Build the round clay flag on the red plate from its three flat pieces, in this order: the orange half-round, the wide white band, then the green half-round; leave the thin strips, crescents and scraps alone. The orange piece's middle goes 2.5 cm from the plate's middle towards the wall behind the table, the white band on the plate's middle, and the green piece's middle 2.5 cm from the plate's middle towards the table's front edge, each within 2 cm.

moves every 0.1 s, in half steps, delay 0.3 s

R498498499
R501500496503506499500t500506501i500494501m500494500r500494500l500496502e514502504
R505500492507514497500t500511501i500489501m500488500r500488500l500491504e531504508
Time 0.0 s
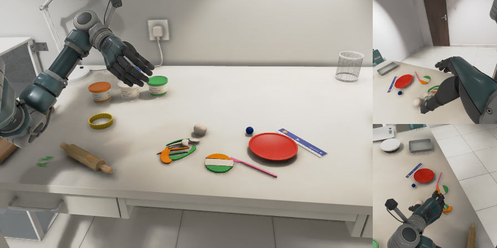C531 R473571443578561490503479402096t515488623i521606624m504606625r487607622l472604602e395590415

R510502488513522494500t500508501i500488501m500488500r500488500e526492515
R515502484516530494500t500506500i500495500m500495500r500495500e507470526
R519504479519534493500t500501500i500501500r500496500l500497502e498458532
R524504475519536493500t500510501i500496500m500498500r500498500e501456532
R527504473519536493500t500503500i500498500m500497500e509458530
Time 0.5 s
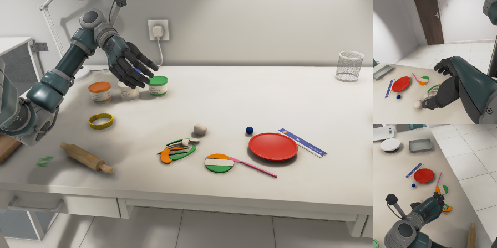C531 R475572442578560484491486401082t515497624i521594626m504595625r488595622l472596606e399590416

R531506470519536493500t500509501i500496501e516460530
R530508469519534493500t501517500i500492501m500495500e519460529
R530508469519534493500t500498500i500500499m500499500e523460527
R527508470519534493500e526460526
R527508470519536493500i500505499m500502500e531460525
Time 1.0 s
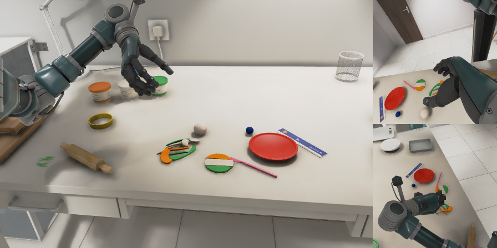C531 R483573435575559469459504409071t515506625i521591626m504592625r488593622l472594608e400580424

R526508471519536493500t500495499e532462524
R526508471519534493500e536462521
R526510471519534493500e538466518
R525510473520536494500e540466516
R522512474520536494500e541468515
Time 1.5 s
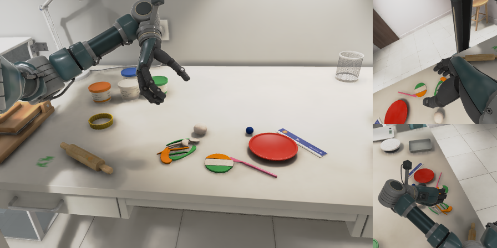C531 R490576427566561456434521428074t515502625i521592625m504592625r488593622l472594608e406569430

R522510474519534493500e540470512
R522510474519534493500e542476508
R522512474519534493500e543478507
R519512474519536493500e538466508
R519512474519536493500e537450510
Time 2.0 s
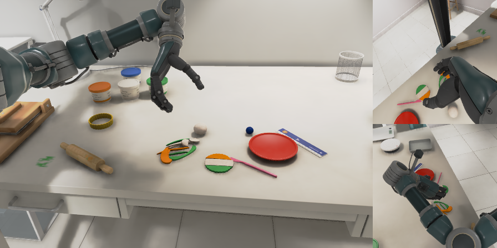C531 R496579420556565448418534454075t515502624i521592625m504592625r488593622l472594608e416561434

R518514476519534493500e532440509
R517514478519534493500e532438506
R515514477519534493500e531436504
R515514477519534493500e535432501
R513516477519534493500e535434497
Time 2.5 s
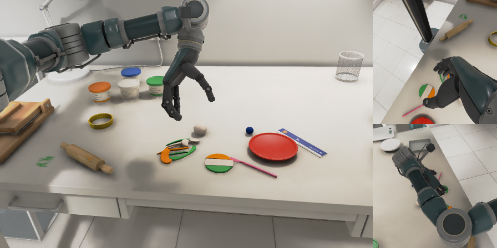C531 R502583413541572444411545493075t515502624i521592625m504592625r488593622l472594608e425550436

R511516479519536493500e536430492
R511516479519536493500e540446490
R511516479519534493500e537474491
R510516480520534491500e532488492
R508518481520536491500e532492492
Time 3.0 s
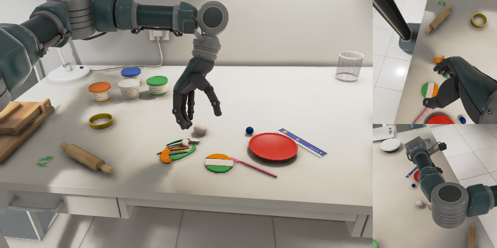C531 R506588408528579445418549529075t515502624i521592625m504592625r488593622l472594608e434533436

R506520480519536493500e533488490
R507520478519534493500e530490491
R506520480519534493500
R505520482519536493500
R504520483519536493500
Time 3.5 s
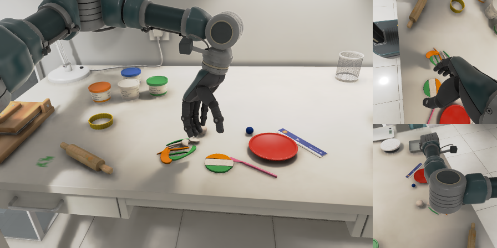C531 R508593403517586452436546561075t515502624i521592625m504592625r488593622l472594608e442527434

R504520483517534492500
R500518486519534493500
R500518486519536493500
R499514487519536493500
R499514487519534493500
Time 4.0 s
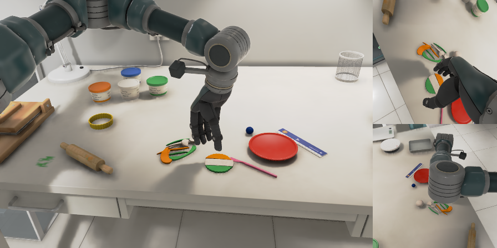C531 R510599399509593463462537585075t515502624i521592625m504592625r488593622l472594608e448525432

R498512489519534493500
R497510491517534492500
R495510492516534494500
R497508493516530494500
R499506494513524494500
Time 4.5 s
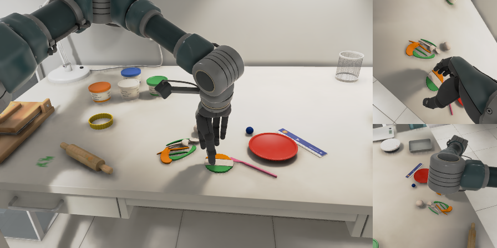C531 R510603397505597477490524597075t515502624i521592625m504592625r488593622l472594608e453522429

R499504494509516497500
R498502496506510499500
hold
hold
hold
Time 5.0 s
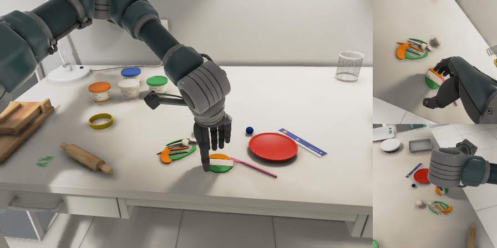C531 R510605396506599488515511598075t515502624i521592625m504592625r488593622l472594608e455519428

hold
hold
R497496498
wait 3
R499500497
R501504498501500503500
R504506498
R506506499501498506500
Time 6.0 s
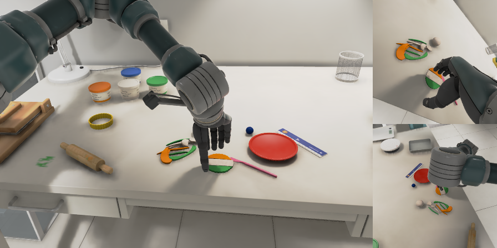C531 R510605396506599489517510598075t515502624i521592625m504592625r488593622l472594608e455519427

R506506499501498506500
R506508499501498506500
R506508499501498506500
R506508502501500506500
R506508502501500503500
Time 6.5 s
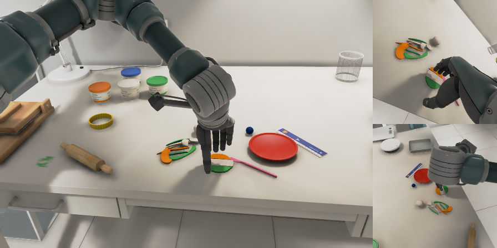C531 R511607396502599489516510598075t515502624i521592625m504592625r488593622l472594608e458520426

R503506502
R503506502
R503506502
R503508502
R503508502
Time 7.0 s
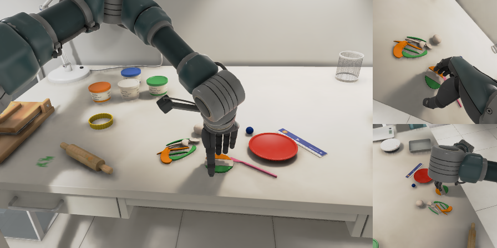C531 R513609397499599489515511598075t515502624i521592625m504592625r488593622l472594608e461521425

R503506502
R503506502
R503508502
R503508502
R503508502
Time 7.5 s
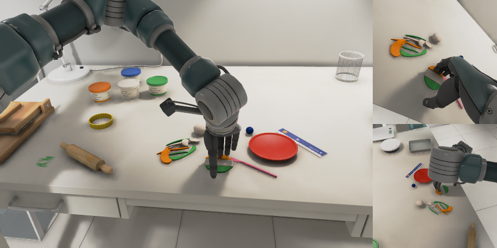C531 R514612398499599489515511598075t515502624i521592625m504592625r488593622l472594608e462522425

R497496498
hold
hold
hold
hold
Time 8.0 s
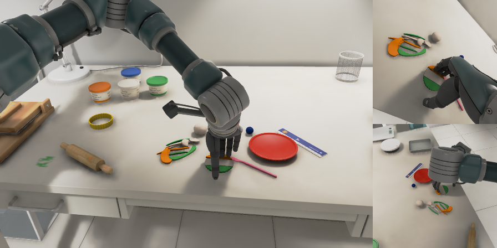C531 R515613398499599490515510598075t515502624i521591625m504591625r488593622l472594608e462523425

hold
R495500504
R491500511
R491498525
R492498538
R498498544
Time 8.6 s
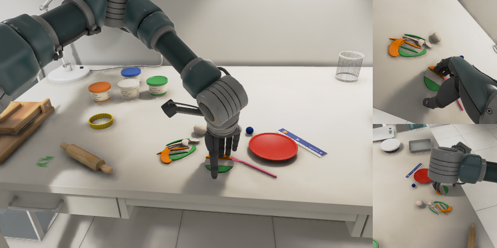C531 R514613399499599489515511598075t515502624i521591625m504592625r488593622l472594608e462523425

R501498546
R503498535
R502498523
R502494508
R498488496
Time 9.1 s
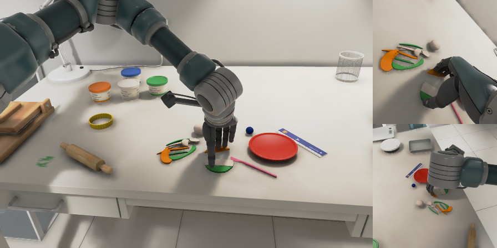C531 R514613409499599489515511598075t515502624i521591625m504592625r488593622l472594608e456522428

R498482470
R498484441
R498490415
R497496402
R497500412
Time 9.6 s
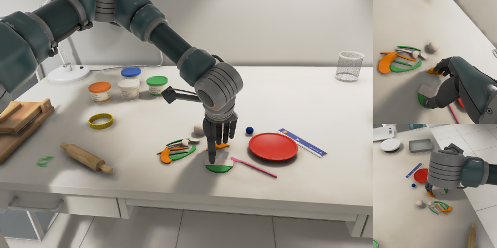C531 R514610408499599490515510598075t515502624i521591625m504592625r488593622l472594608e455520428

R498502434
R497502465
hold
hold
hold
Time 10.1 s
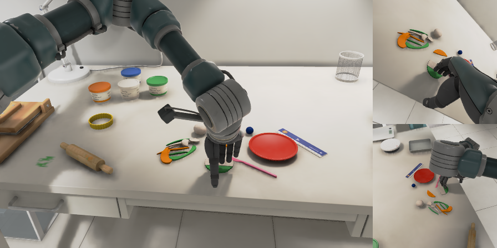C531 R514610387499599490515510598075t515502624i521591625m504592625r488593622l472594608e467521421

hold
R499502497
R501506498502498501500
R500508500
R500508500500498500500
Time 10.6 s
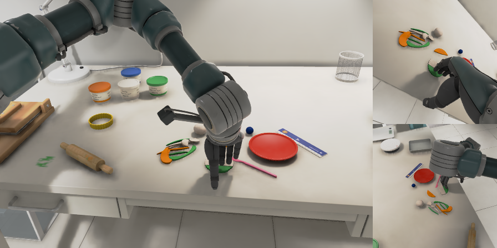C531 R514610387499599489515511598075t515502624i521591625m504592625r488593622l472594608e468522421

R498508499
R498508499
R498508499
R498508499
R498498499
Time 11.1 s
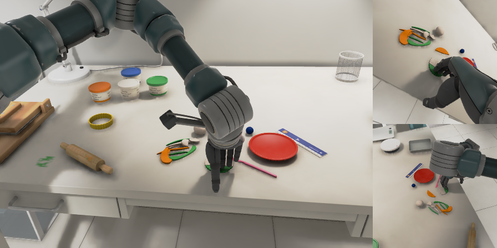C531 R514612387499599490513511599075t515502624i521591625m504592625r488593622l472594608e469523421

hold
hold
R498498496
hold
hold
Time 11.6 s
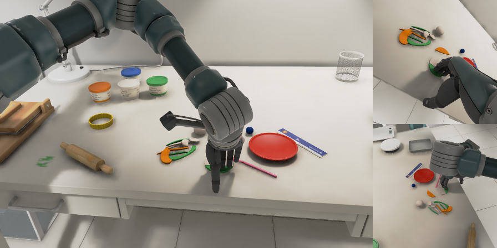C531 R514613387499599490513510599075t515502624i521591625m504592625r488593622l472594608e469523420

R498500496
R495500492
R495500482
R493498471
R491498463
R491500458
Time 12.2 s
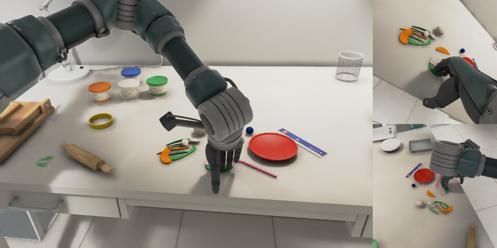C531 R514613387499599490513510599075t515502624i521592625m504592625r488593622l472594608e469523420

R493500460
R494500465
R495500475
R495498485
R498492492
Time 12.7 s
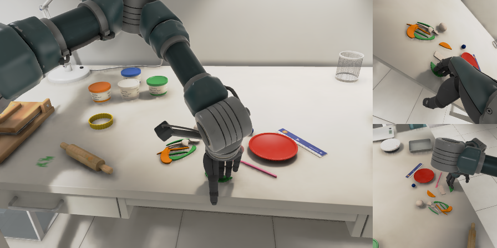C531 R512613378499599490513510599075t515502624i521592625m504592625r488593622l472594608e474524417

R499484497
R499474504
R499472509
R498480506
hold
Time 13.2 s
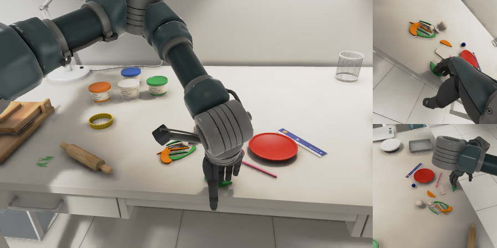C531 R512611374499599489513511599075t515502624i521592625m504592625r488593622l472594608e476524415

hold
hold
Ri500501500m500499500
Rt500497500i499504500m500486497r500492499l501499501
Rt500492500i496509500m500468483r500468490l503480503
Rt500488499i495511499m502456461r502451467l506454491
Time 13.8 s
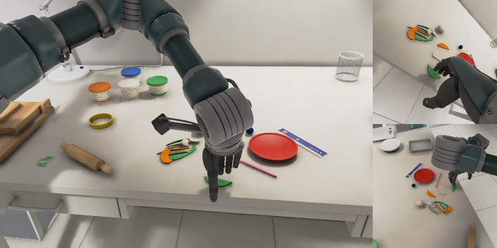C531 R512608376499599489513511599075t515502624i521592625m504592625r488593622l472594608e474523417

Rt500489498i496509498m502468456r503459451l506447465
Rt500494499m502485469r502480460l503469453
Rl501491465
Rt500499500m500499495l500503485
Rr500500495l501501494
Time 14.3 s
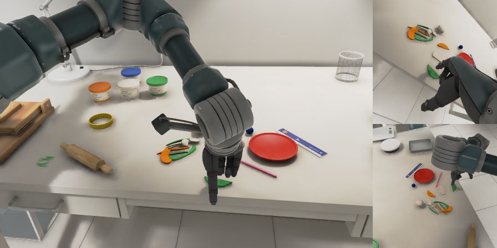C531 R512608376499599489513511599070t515492624i517603625m505551598r488550600l476558606e474523417

Rr500501496
Rt500502501i499494502
R498500506502496501500t500507502i499486502
R501500517502492501500t500512501i499483497
R502502530503488502500t500513501i500487495
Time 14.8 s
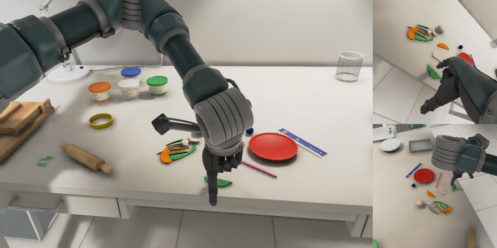C531 R512608376499599489513511599072t515488623i516606623m506543575r490540567l479539560e474523417

R504502538503486502500t500510500i500490488
R503504550503480502500i501489486
R504504560504476505500t500501497i501490488
R506506568504474505500t501505493i502490494e488512511
R506506571507472504500t501511485i501498498
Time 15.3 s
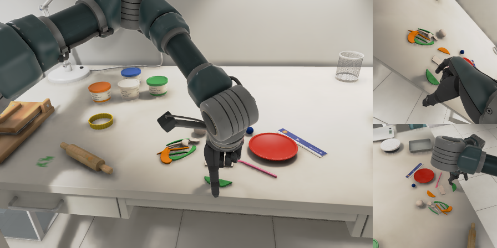C531 R513608382498600491505509599046t515503626i515585619m506543574r490540566l479539560e472522418

R507506574507470504500t501511484i501496500
R507504574507470504500t500510488
R506504571505472503500t501509495i500497500
R505504565505474503500t500499501m500500499r500500499l500500499
R504504555505478503500t500499500m501500500
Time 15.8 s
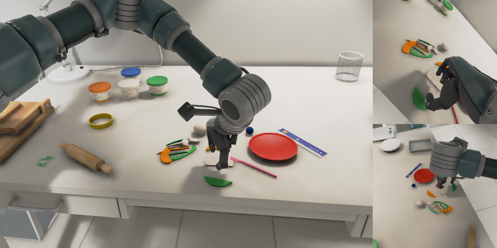C531 R515610400495600494481505598029t516514612i517573607m506543574r490540566l479539560e468524421

R504504545505482503500t500503499m501500500
R501502534503488502500m500500501
R501502524503490502500t500502499m499500500
R501508517i500499500m499500499
R501520510t501500500i500500501m500500499r500500501l500500501
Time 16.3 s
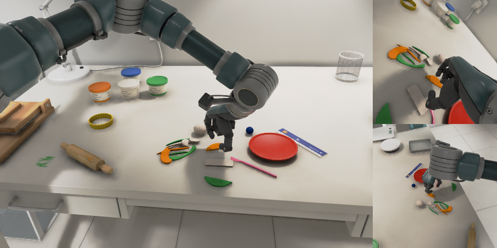C531 R516612416492600496459500591023t516519607i517570608m507543574r490540566l479539559e467526422

R499522504t500501500i500499500r500500499l501500500
R497518501t500502500i500501500m500500501r500500501
R498508499
R499502497t500501500
hold
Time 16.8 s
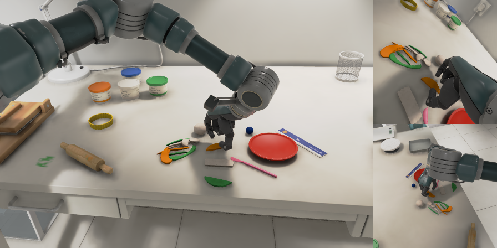C531 R517615421491600497455499589020t517522606i517570608m506543574r490540566l478539559e468528422

hold
hold
R498502499500498500500
R497506501498498499500
R497508501498498499500
R497508501
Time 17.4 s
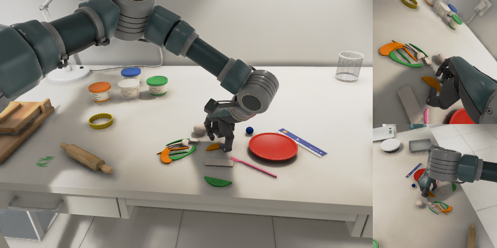C531 R517617421491600497455498589018t517524606i517570608m506543575r490540566l479539559e468529422

R498508499
R498508499
R497508498
R498498499
hold
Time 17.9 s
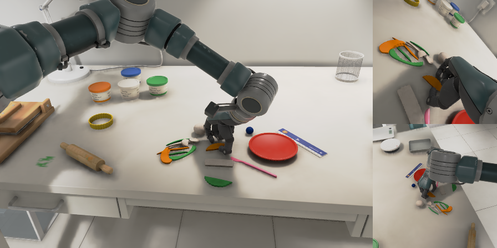C531 R517619421492600496454499589018t517524606i517570608m506543575r490540566l479539559e469531422

R498498499
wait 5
R497500498t501503500i500497500
Rt501505500i501495500
hold
Ri500495500
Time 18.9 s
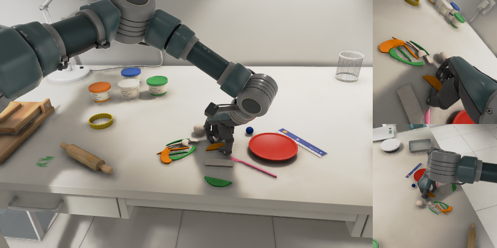C531 R517620421492600496454499589018t517524606i517570608m506543575r490540566l479539559e469531422

Ri500495500
Rt500501500
Rt500502500
Rt500503500
Rt500501500i500497499m500500499r500500499
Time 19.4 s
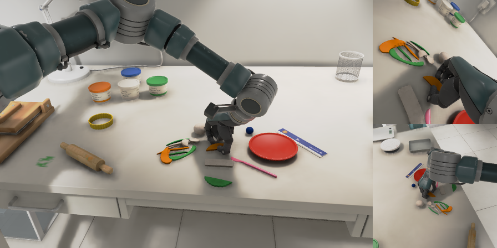C531 R517620421492600496454499589010t518529606i518564608m506543574r490540566l479539559e469531422

Rt500503499i501495498m500500497r500500497l500500498
hold
Ri501496499m500500497r500500497l500500497
Rt500502499m500500497r500500497
Rt500501500m500500497r500500497l501500498
Ri500499500m500500497l500501498
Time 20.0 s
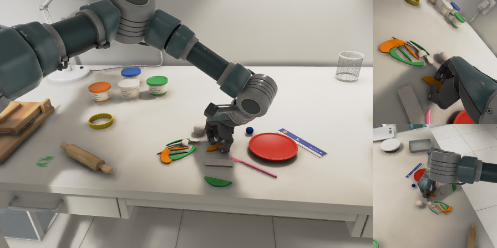C531 R517620421492600496454499589004t517532606i519559606m506543571r490540564l479539557e469531422

Rm500501499r500501499l500501499
Rm500501501
Ri500500501m500500502r500501501l500500501
Rm500500502r500500502l500499502
R498498499m500500502
R498496499
Rr500500501l501500501
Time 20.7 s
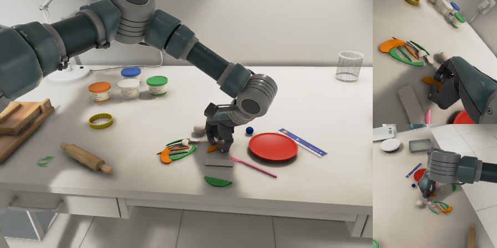C531 R517620421492600496454499589003t517533605i519558607m506544569r490541562l478540556e469531422

R499494497m500500501
R499492497
R497488498m500500501
R497486498r500500501
R498482499t500501501i499500500m500500503r500500503l500500502
R498486499t500500501i500499500r500500502
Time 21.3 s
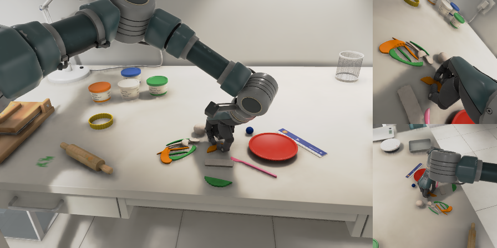C531 R517619421492600496454499589003t517533606i519558608m506544571r490540563l479539557e469530422

Rm500500501l500500501
Ri500501500m500500501l500500501
Ri499503500
R498502499t500495501i499508500
R498506499t500493501i499509500
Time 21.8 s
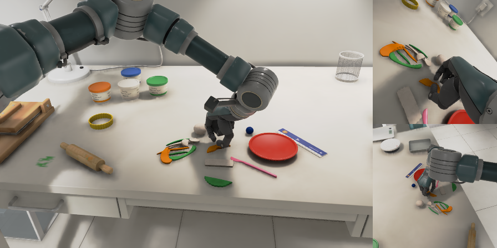C531 R517616421492600497454499589002t517533606i519557608m506544574r490540566l479539559e468529422

hold
R499502497t500497499
hold
hold
hold
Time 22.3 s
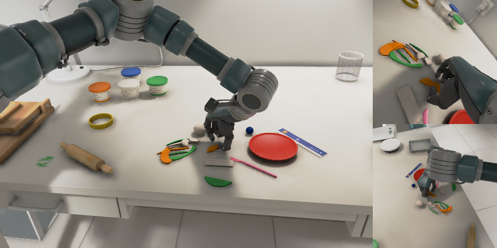C531 R517617421492600496454499589013t517527607i518567608m506543574r490540566l479539560e468529422

R498500499
R498504499503498499500
R497508498
R497508498502498501500
R498508499
R499508497
R499508497
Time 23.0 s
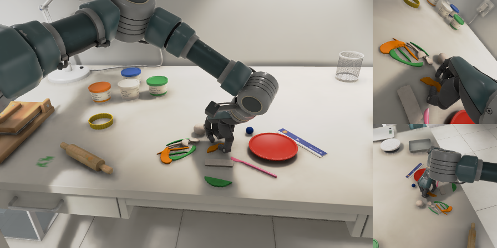C531 R517618421492600497453499588014t517527606i517567608m506543574r490540566l479539560e469530422

R498498499
hold
Rt500499501
hold
hold
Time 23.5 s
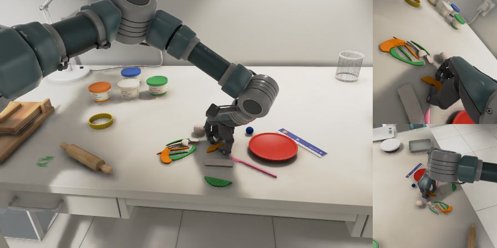C531 R517620421491600497453498588014t517527606i517567608m506543574r490540566l479539560e469531421

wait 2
R498500496t500502500i500497500
Rt500505500i500495500
Ri500495500
R498500499i500495500
Ri500497500
Rt500502501
Ri500499500
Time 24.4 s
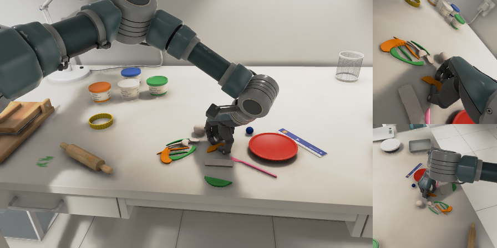C531 R517620421491600497453498588009t517530606i518563608m506543574r490540566l479539560e469531421

Rt500500499i500497499
Rt500502498i501495498m500500497r500500498l500500498
Rr500500497l501500497
Ri501496499m500500497
Rt500502500m500500497r500500497l501500497
Rt500501500i500499500m500500497r500500497
Ri500499500m500500497r500501498l500501498
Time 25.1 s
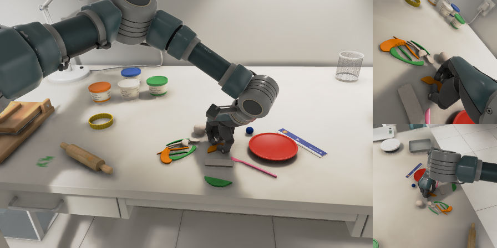C531 R517620421491600497453498588002t517534605i519557607m506543572r490540563l479539557e469531421

Rt500500501m500500499l500501500
Rm500500501r499501501l500500501
Rm500500502r499500502
Ri500499500m500500502l500499502
R498498499m500500502r500500502
hold
Ri500499500
R498496499m500500501
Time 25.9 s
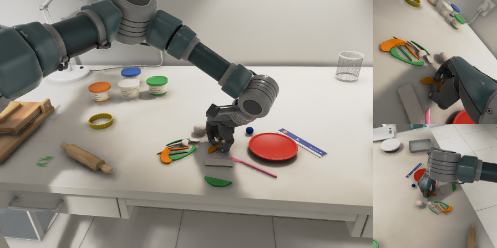C531 R517620421491600497453498588000t517534606i519556607m506543570r490541563l479539557e469531421

R498494499
R497492498t500501500
R497488498l500500501
R498484499
R498482499
R497482498
R497488498
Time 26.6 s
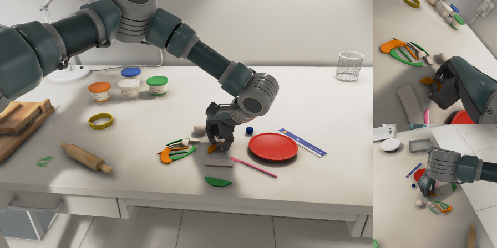C531 R517619421491600497453498588000t517534606i519555607m506543571r490541563l479539557e469530422

hold
R498498499
hold
hold
R513492499500506500500
R532486499503514499500
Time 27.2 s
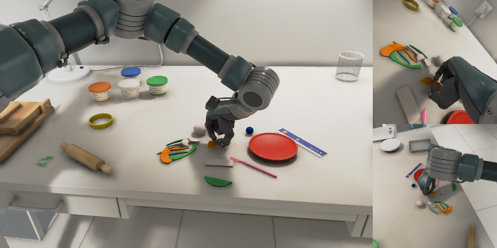C531 R517615421491600498453498588000t518535606i519555607m506543571r490541564l478539558e468528422

R550484500503520499500
R559486501504526501500
R565490502504532501500
R565494502504534501500
R565496502506534499500
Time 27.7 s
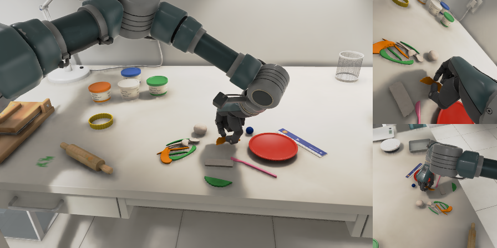C531 R525613422491600499462497593000t518535606i519555607m506543571r490541564l478539558e472528419

R565498502507534500500
R565502502507532500500
R564506501504530501500
R554506502503524499500
R539506502503518499500
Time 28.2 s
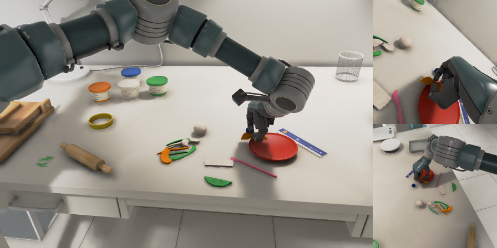C531 R542612423491599507492492599000t517535606i519555607m506543571r490541564l478539558e481528411

R520502499
R504500498501504498500
hold
hold
hold
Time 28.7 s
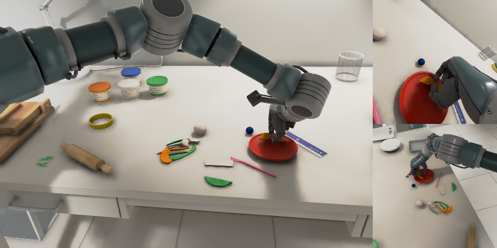C531 R553614423492599511508490599000t517535606i519555607m506543571r490541564l478539558e487532404

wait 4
R499504494
R500510493
R500512493
R499508497r500500501
Rt500499500i500502500m500500501
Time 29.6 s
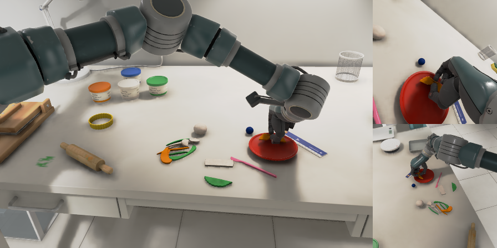C531 R553615423492599511508490599000t517535606i519555607m506543571r490541564l478539558e487532405

Rt500497500i499506500m500500502r500500502l501500501
Rt500495501i499508500m500500502
Rt500496500m500500502
Rr500499501l500500501
hold
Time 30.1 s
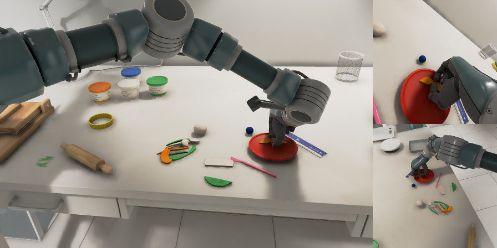C531 R554616422492599511508490599003t517533606i518559607m506543573r490541565l479539559e488534404

hold
R485486490
R469474482t500497500i499503500
R440476471497496501500t499492500i499508500
R419488459493492500500
R406498453492488502500e460484539
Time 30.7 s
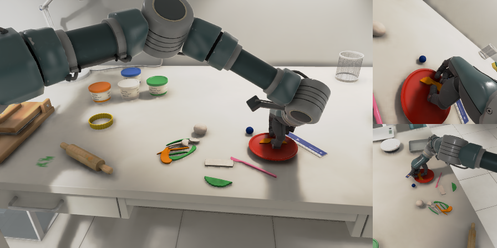C531 R554616422492599511508490599008t517530606i518564608m506543574r490540566l479539560e487533404

R404502449492488502500
R404506449492490502500
R409510453492490502500
R425516461
R446522472
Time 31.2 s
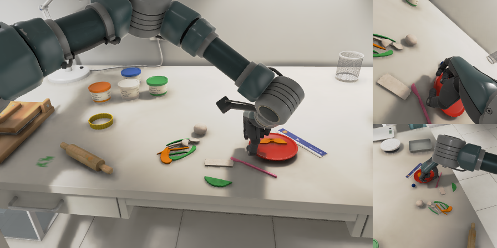C531 R533613412492600506502495600020t517522606i517572608m506543574r490540566l479539560e477525414

R472516484
R490506493
hold
hold
hold
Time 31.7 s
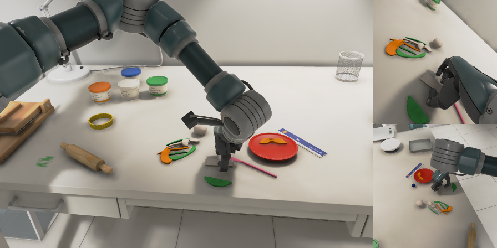C531 R517617404491600502498498600020t517522606i517572608m506543574r490540566l479539560e472524418

hold
hold
R500498500
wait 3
R498502499
R498506499498498499500
R499508497
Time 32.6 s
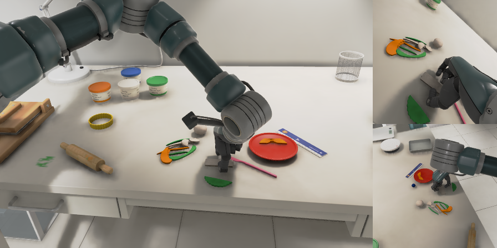C531 R517617404491600501498498600020t517522606i517572608m506543574r490540566l479539560e472524418

R499508497
R499508497
R498508499
R498508499
R498498499
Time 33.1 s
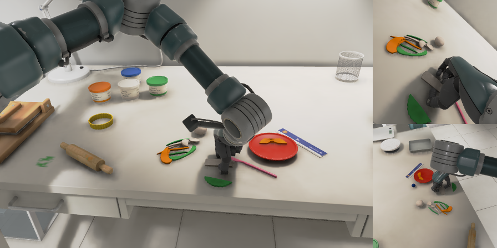C531 R517619404491600501497499600020t517522606i517572608m506543574r490540566l479539560e473525418

Rt500500501
hold
hold
hold
hold
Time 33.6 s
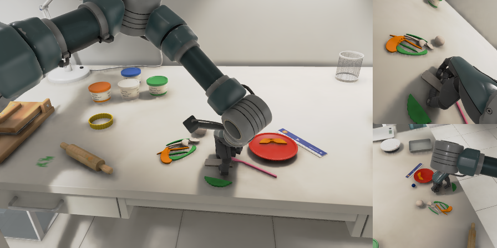C531 R518620404491600500497499600020t517522606i517572607m506543574r490540566l479539560e473526418

R497500498
Rt501503500i500497500
Rt501505500i501492500
Ri500495500
Ri501495500
Ri500496500
R498500499t500501500
Rt500503500
Rt500504500
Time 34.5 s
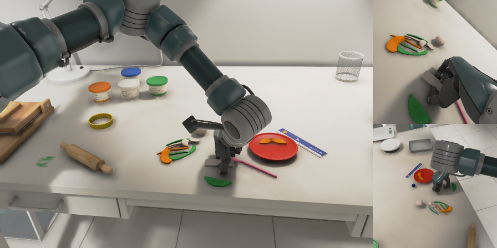C531 R517619403491600500497499600013t517527606i517566608m506543574r490540566l479539560e473526418

Rt500502500
Rt500502499i500497499m500500499r500500499l500500499
R498500499t501503499i501495498m500500497r500500497l501500497
hold
Rm500500497r500500497
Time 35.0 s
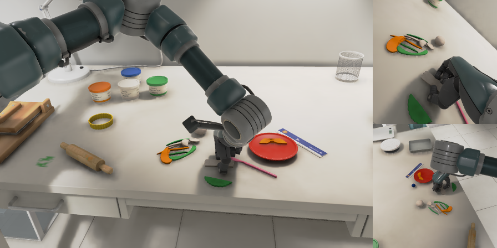C531 R517620404491600501497499600008t517530606i518563608m506543574r490540566l479539560e473526418

Rt500502500i500497500m500500497r500500497l500500497
Rm500500497
Ri500499500m500500497r500501497
Ri500499500m500501498r500501499l500501499
Rm500501500l500501500
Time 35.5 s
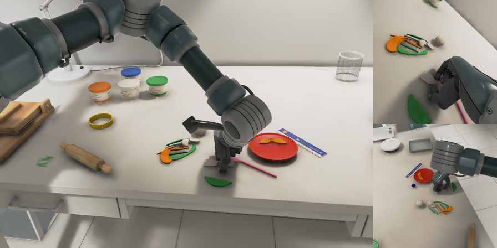C531 R517620404491600501497499600003t518532605i519558606m507543570r490540562l479539556e473526418

R498498499m500500502r500501501l500500501
Rr500500502l500500502
R498496499m500500502
Rm500500502r500500502
R497494498l501500501
R497492498
R498488499m500500501
R499486497r500500501l500500501
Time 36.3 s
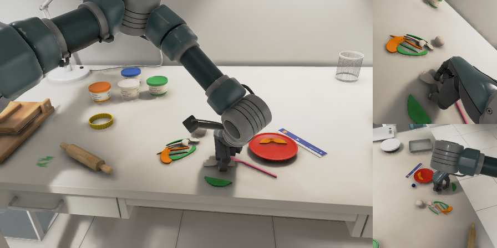C531 R517619404491600501497499600002t518533606i519557607m507543570r490541562l478540556e473526418

R499482497
R498482499
R498486499t500500501i500500501
R498494499
hold
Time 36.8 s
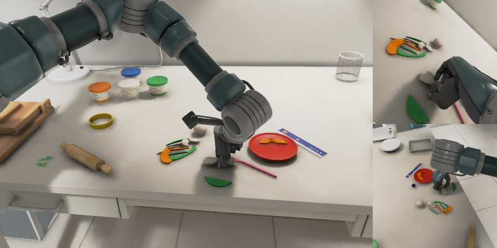C531 R517616403491600501497499600002t518533606i519557607m507543571r490541564l479540558e472524418

Rt500502500i500502500m499500502r500500502l500500501
R497500498t500499500i500504500
R497506498t500493501i499509500m500500502
R498514499500498500500t499492500i498509500m500500502r500499501l500499501
Ri499506500
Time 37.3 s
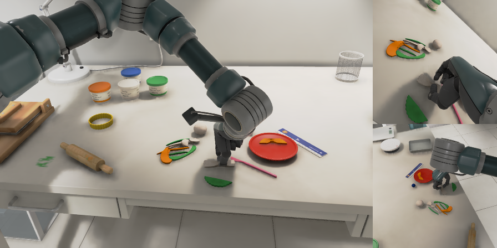C531 R517615404491600501497499600002t518533607i519558608m507543572r490541564l479540558e472523418

hold
hold
hold
R498502499
R498506496501502498500
R498508496
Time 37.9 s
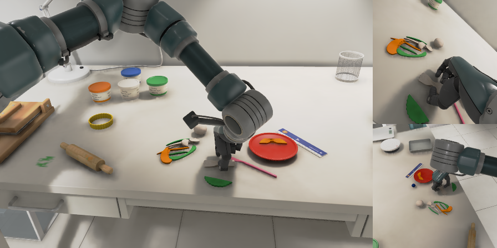C531 R517617404491600500496499600014t517526606i517568608m506543575r490540566l478539559e472524418

R498508496
R498508499
R498508499
R498508499
R498498499
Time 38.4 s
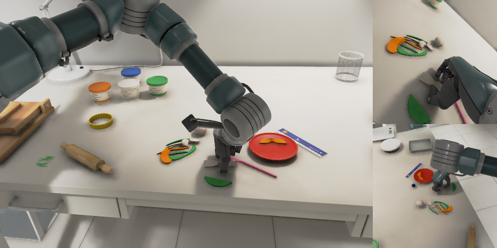C531 R517619403492600501497499600014t517526606i517568608m506543575r490540566l478539559e473525418

hold
hold
hold
hold
hold
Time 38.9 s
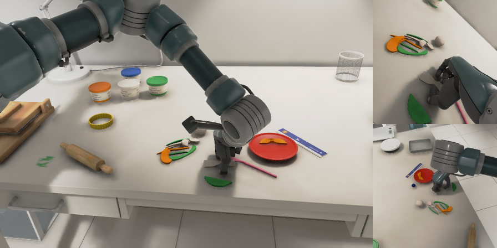C531 R517619404492600501497499600015t517526606i517568608m506543575r490540566l478539559e473525418

hold
R499500497t501503500i500497500
Rt500505500i500495500
Ri500495500
Rt500503500i501495500
Ri500496500
Rt500501500
Rt500502500i500498500
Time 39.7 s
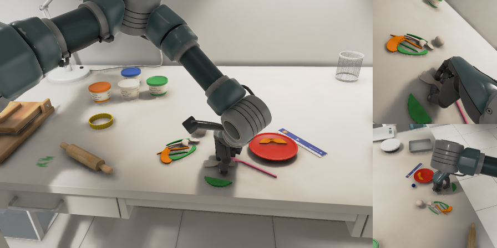C531 R517619403492600501497499600009t517530606i518564608m506543575r490540566l478539559e473525418

Rt500499500
R497500498t501502499i501496498m500501498r500501498l501500499
Rt501503499i501495498m500500497r500500497l501501497
Rm500500497
Ri500497499m500500497r500500497l501500497
Ri500498500m500500497r500500497l500500498
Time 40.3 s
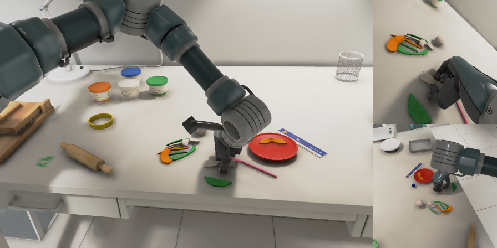C531 R517620403492600501497499600004t518533606i519559607m506543573r490540565l479539559e473525418

Rm500500497l500500498
Rm500500497r499501498
Ri500499500m500501499
Rm500500501r500501501l500500501
R498498499t499500500m500500503l500500502
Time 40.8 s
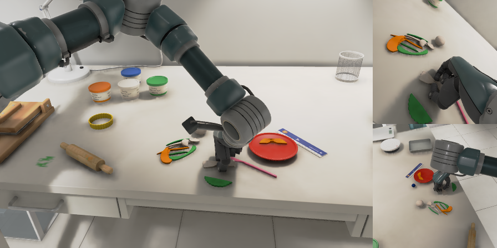C531 R517620403492600501497499600000t518535605i519556607m506543568r491540561l479540555e473525418

Ri500499500r500500502
R498498499m500500502
R498496499r500500501l500500501
Rm500500501r500500501
R498494499m500500501
R498492499l501500501
R498488499
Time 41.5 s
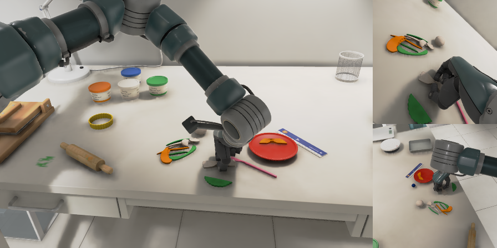C531 R517619403492600501497499600000t517535606i519556607m506543570r490541563l478540557e473525418

R499486497
R499482497
R498482499m500500501
R497486498
R497494498r500500501
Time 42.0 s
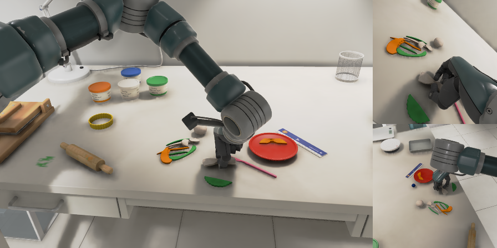C531 R518617403492600501497499600000t517535606i519556607m506543571r490541564l479540558e472524418

hold
hold
R514494504502502501500
R534488510502504501500
R557484518502508501500
R573486524503512499500
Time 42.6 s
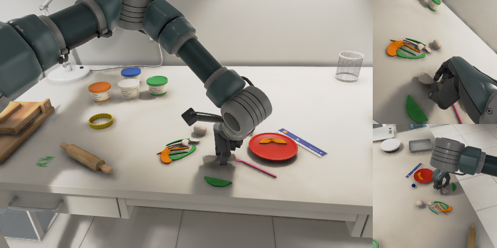C531 R517615403492600501497499600000t517535606i519556607m506543572r490541564l479540558e472523418

R583490526503514499500
R588496526503514499500
R587502528504514498500
R581506526504514498500
R563506520504512498500
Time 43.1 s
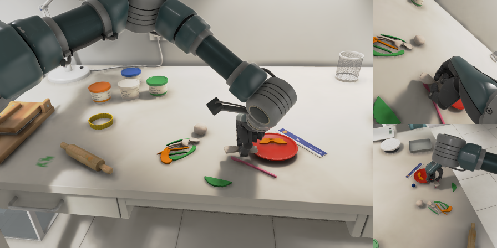C531 R533612409491600503504497600000t517535606i519556607m506543572r490541564l479540558e478524413

R546506513503508499500
R522504507
hold
hold
hold
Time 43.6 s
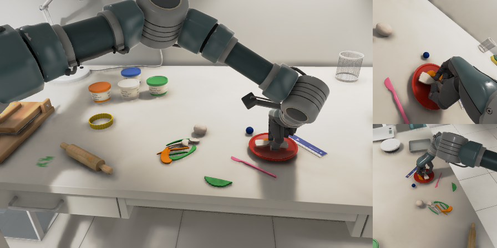C531 R552614415491599506515495599000t517535606i519556607m506543572r490541564l479540558e486530405

R498498499
hold
R498502499501500498500
R498506496499500497500
R496510495
R497508498
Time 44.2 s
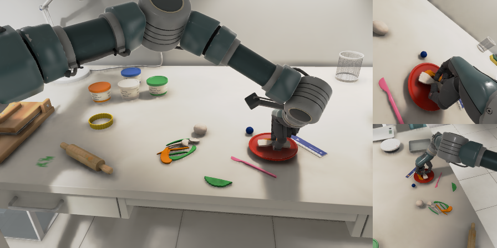C531 R553614415491599507515495599000t517535606i519556607m506543572r490541564l479540558e487530405

R498506499i500501500
Rt500498501i499503501m500501501l500500501
Rt500496501i499507500m500500502r500499501
Rt500495501i499507500m500500502
Rt500497500r500500501l500499501
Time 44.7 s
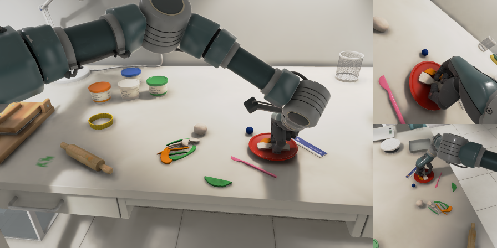C531 R553616415492600506515495599000t517535606i519556607m506543572r490541564l479540558e487531405

Rr500500501
hold
hold
R488486490
R474474478t500497500i500503500
R452476464500502500500t500494501i499506500
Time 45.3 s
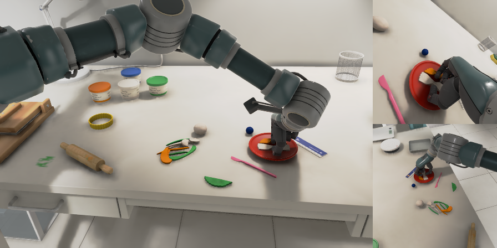C531 R553617415492600506515495599009t517530606i518564608m506543574r490540566l479539560e487531405

R433486449497504501500e474478526
R422496440t500497500e475484524
R420500440496504502500
R421500439
R419500438498504503500
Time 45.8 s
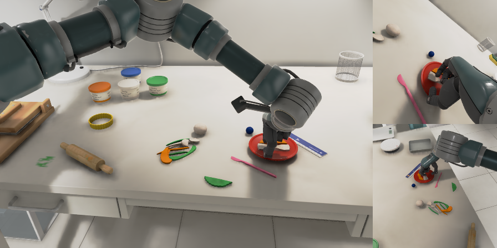C531 R546613410493600506516495599015t517526607i517568608m506543574r490540566l479539560e483526409

R419506438498504503500
R424512441
R440518453497500501500
R459520468
R478514483499500502500
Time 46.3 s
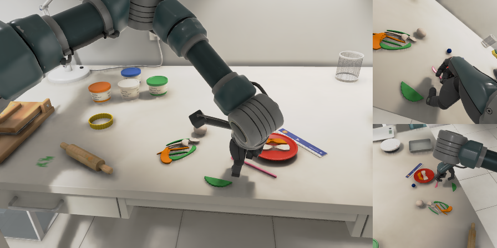C531 R524613393492600504521497598018t517524606i517570608m506543574r490540566l479539560e478521413

hold
hold
hold
R500500500
R499504502500496500500
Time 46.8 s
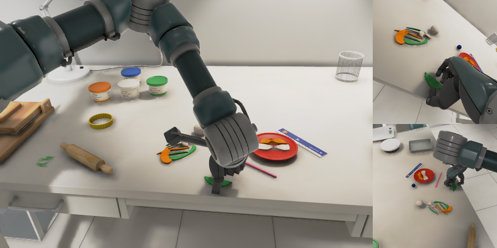C531 R514617385492600503521499598018t517524606i517570608m506543574r490540566l479539560e479523412

R499508502
R499508502
R498508499
R498508499500498500500
R499510497
R498498499500500500500
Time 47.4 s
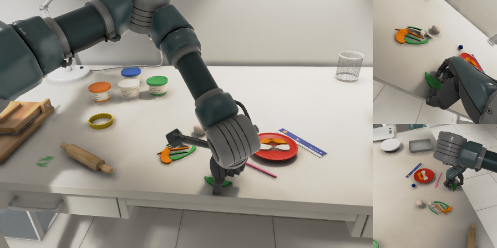C531 R515618386492600503519499598018t517524606i517570608m506543574r490540566l479539560e479523412

R498498499
hold
hold
hold
Rt499499500
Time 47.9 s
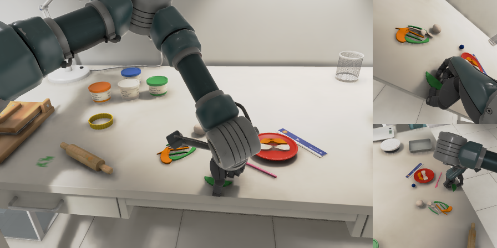C531 R515619386491600503519499598018t517524606i517570608m506543574r490540566l479539560e479524412

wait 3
R498500499t501506500i501495500
Rt501510500
Ri501495500
Rt500503500i500495500
Rt500498500i500495500
Rt500499500
Rt500501500
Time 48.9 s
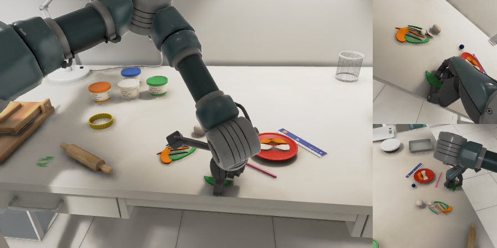C531 R515619386491600503519499598010t517530606i518566608m506543574r490540566l479539560e479524412

Rt500503500
Rt500501499i500497499r500500499
Rt501503499i501495498m500500497r500500497l501500498
hold
Rm500500497r500500497l501500497
Rt500503499i500497499m500500497r500500497l501500497
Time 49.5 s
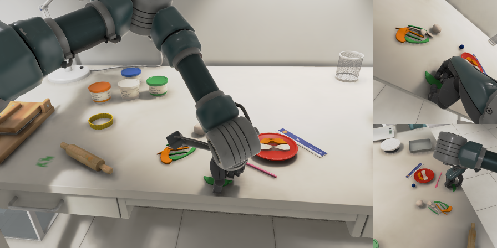C531 R515619386491600503519499598005t517532606i518561608m506543574r490540566l479539560e479524412

Rm500500497r500500497
Rt499501500i500499500m500500497r500500497l500500498
Rm500501498r499501498l500501499
Ri500499501m500501500r499502500
Rr500501501l500501501
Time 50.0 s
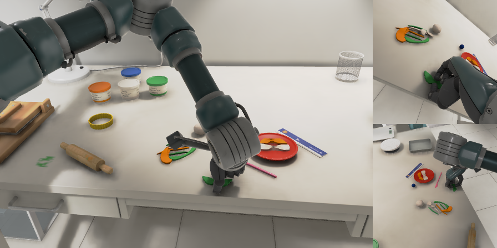C531 R515620386491600503519499598000t518535605i519557606m507543569r491540561l480539556e479524412

Rm500500502r500500502
R499498497m500500502r500500502l500500502
R499496497m500500502r500500502
R498494499m500500502
R497494498r500500501
R497492498l500500501
R498488499m500500501r500500501
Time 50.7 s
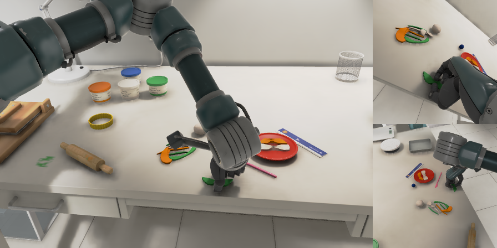C531 R515619386491600503519499598000t517535606i519556608m507544570r490541562l479540557e480524412

R498482499
R498480499
R498484499
hold
hold
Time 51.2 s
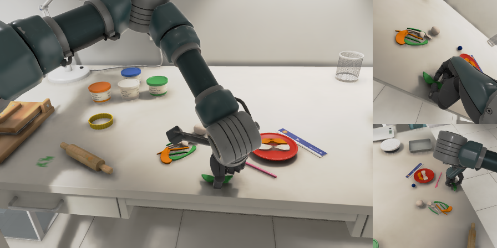C531 R515617386491600503519499598000t517535606i519556608m507544571r490541564l478540558e479523412

R500498500
R511494505
R526488515500498500500
R545486527500496500500
R560486537501494498500
R571490541501494498500
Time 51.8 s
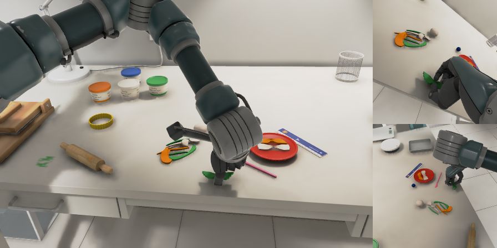C531 R515615386491600503519499598000t517535606i519556608m507544571r490541564l478540558e478522412

R574494544498492499500
R573496545498492499500
R573498545501492498500
R571502544501494498500
R567504539501496498500
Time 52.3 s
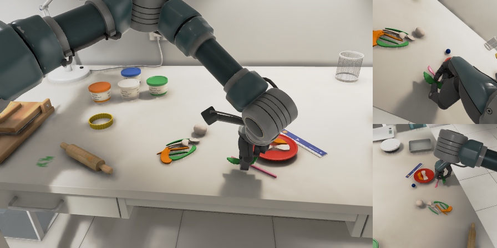C531 R530612395491600502514499599000t517535606i519556608m507544571r490541564l478540558e480523411

R553506532501496498500
R536504521
R517502511
hold
hold
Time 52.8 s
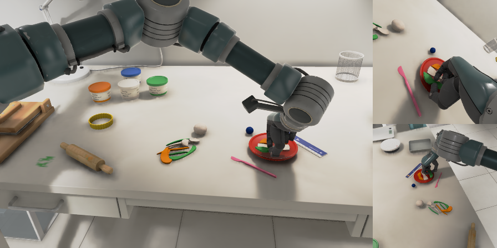C531 R550613407491600501507500600000t517535606i519556608m507544571r490541564l478540558e487529404

hold
hold
R499506497
R499512497498498499500
R499512497
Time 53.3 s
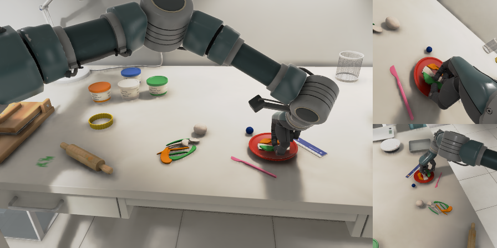C531 R552614409491600501507500600000t517535606i519556608m507544571r490541564l478540558e488530403

R498508499m500500501
R497504498t500499501i500501500r500500501l501500501
Rt500497501i499505500m499500502r500500502
Rt500496501i499507500l500500501
Rm500500502l500499501
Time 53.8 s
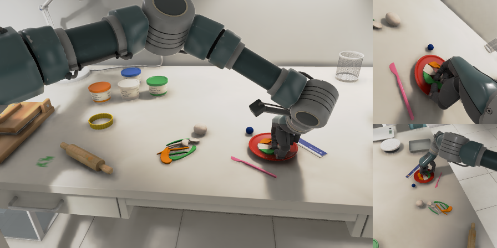C531 R552616409491600500506500600000t517535606i519556608m507544572r490541564l478540558e488532403

Rm500500501r500499501
hold
hold
R498482499
R499466494t500497500i500503500
R501452484507502497500t500492500i499508500
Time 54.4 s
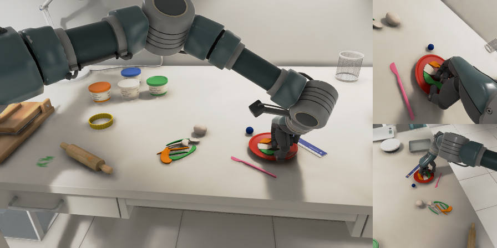C531 R552616409492600500506500600008t517531607i518563608m506544574r490540566l479539559e488532403

R503446473513504494500t499487501i498513500e509478487
R507442459522508493500e511476479
R511442450525508490500t498494500
R513442444528508490500t499498499
R513446447527508491500t500499499
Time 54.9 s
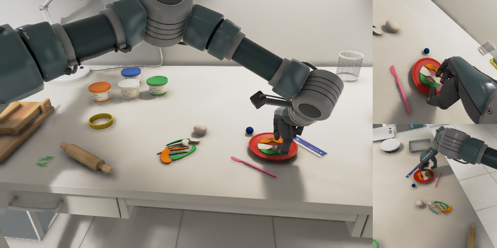C531 R553608406494600505508496600019t517523607i517571608m506544574r490540566l479539559e488527402

R510456456522508493500
R506468468516504494500
R501480484509502497500
hold
R498498499
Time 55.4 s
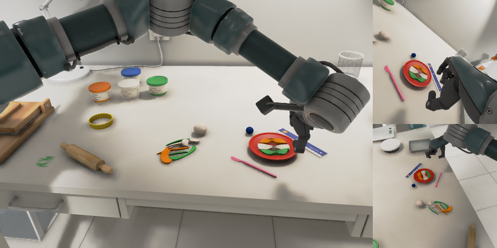C531 R557594394503596527514473595028t516517607i516577608m506544574r490540566l479539559e492520394

hold
hold
hold
hold
hold
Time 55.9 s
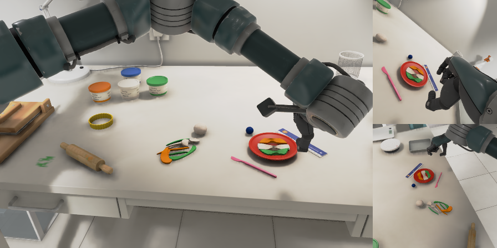C531 R557591393505595531514469594028t516517607i516577608m506544574r490540566l479539559e493519392

hold
hold
hold
hold
hold
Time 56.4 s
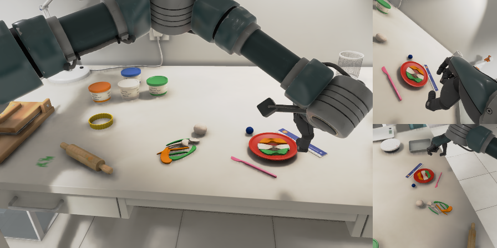C531 R557591393505595531514469594028t516517607i516577608m506544574r490540566l479539559e493519392

hold
hold
hold
hold
hold
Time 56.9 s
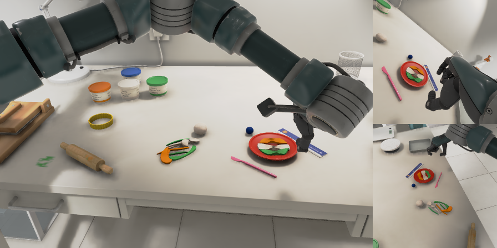C531 R557591393505595531514469594028t516517607i516577608m506544574r490540566l479539559e493519392

done
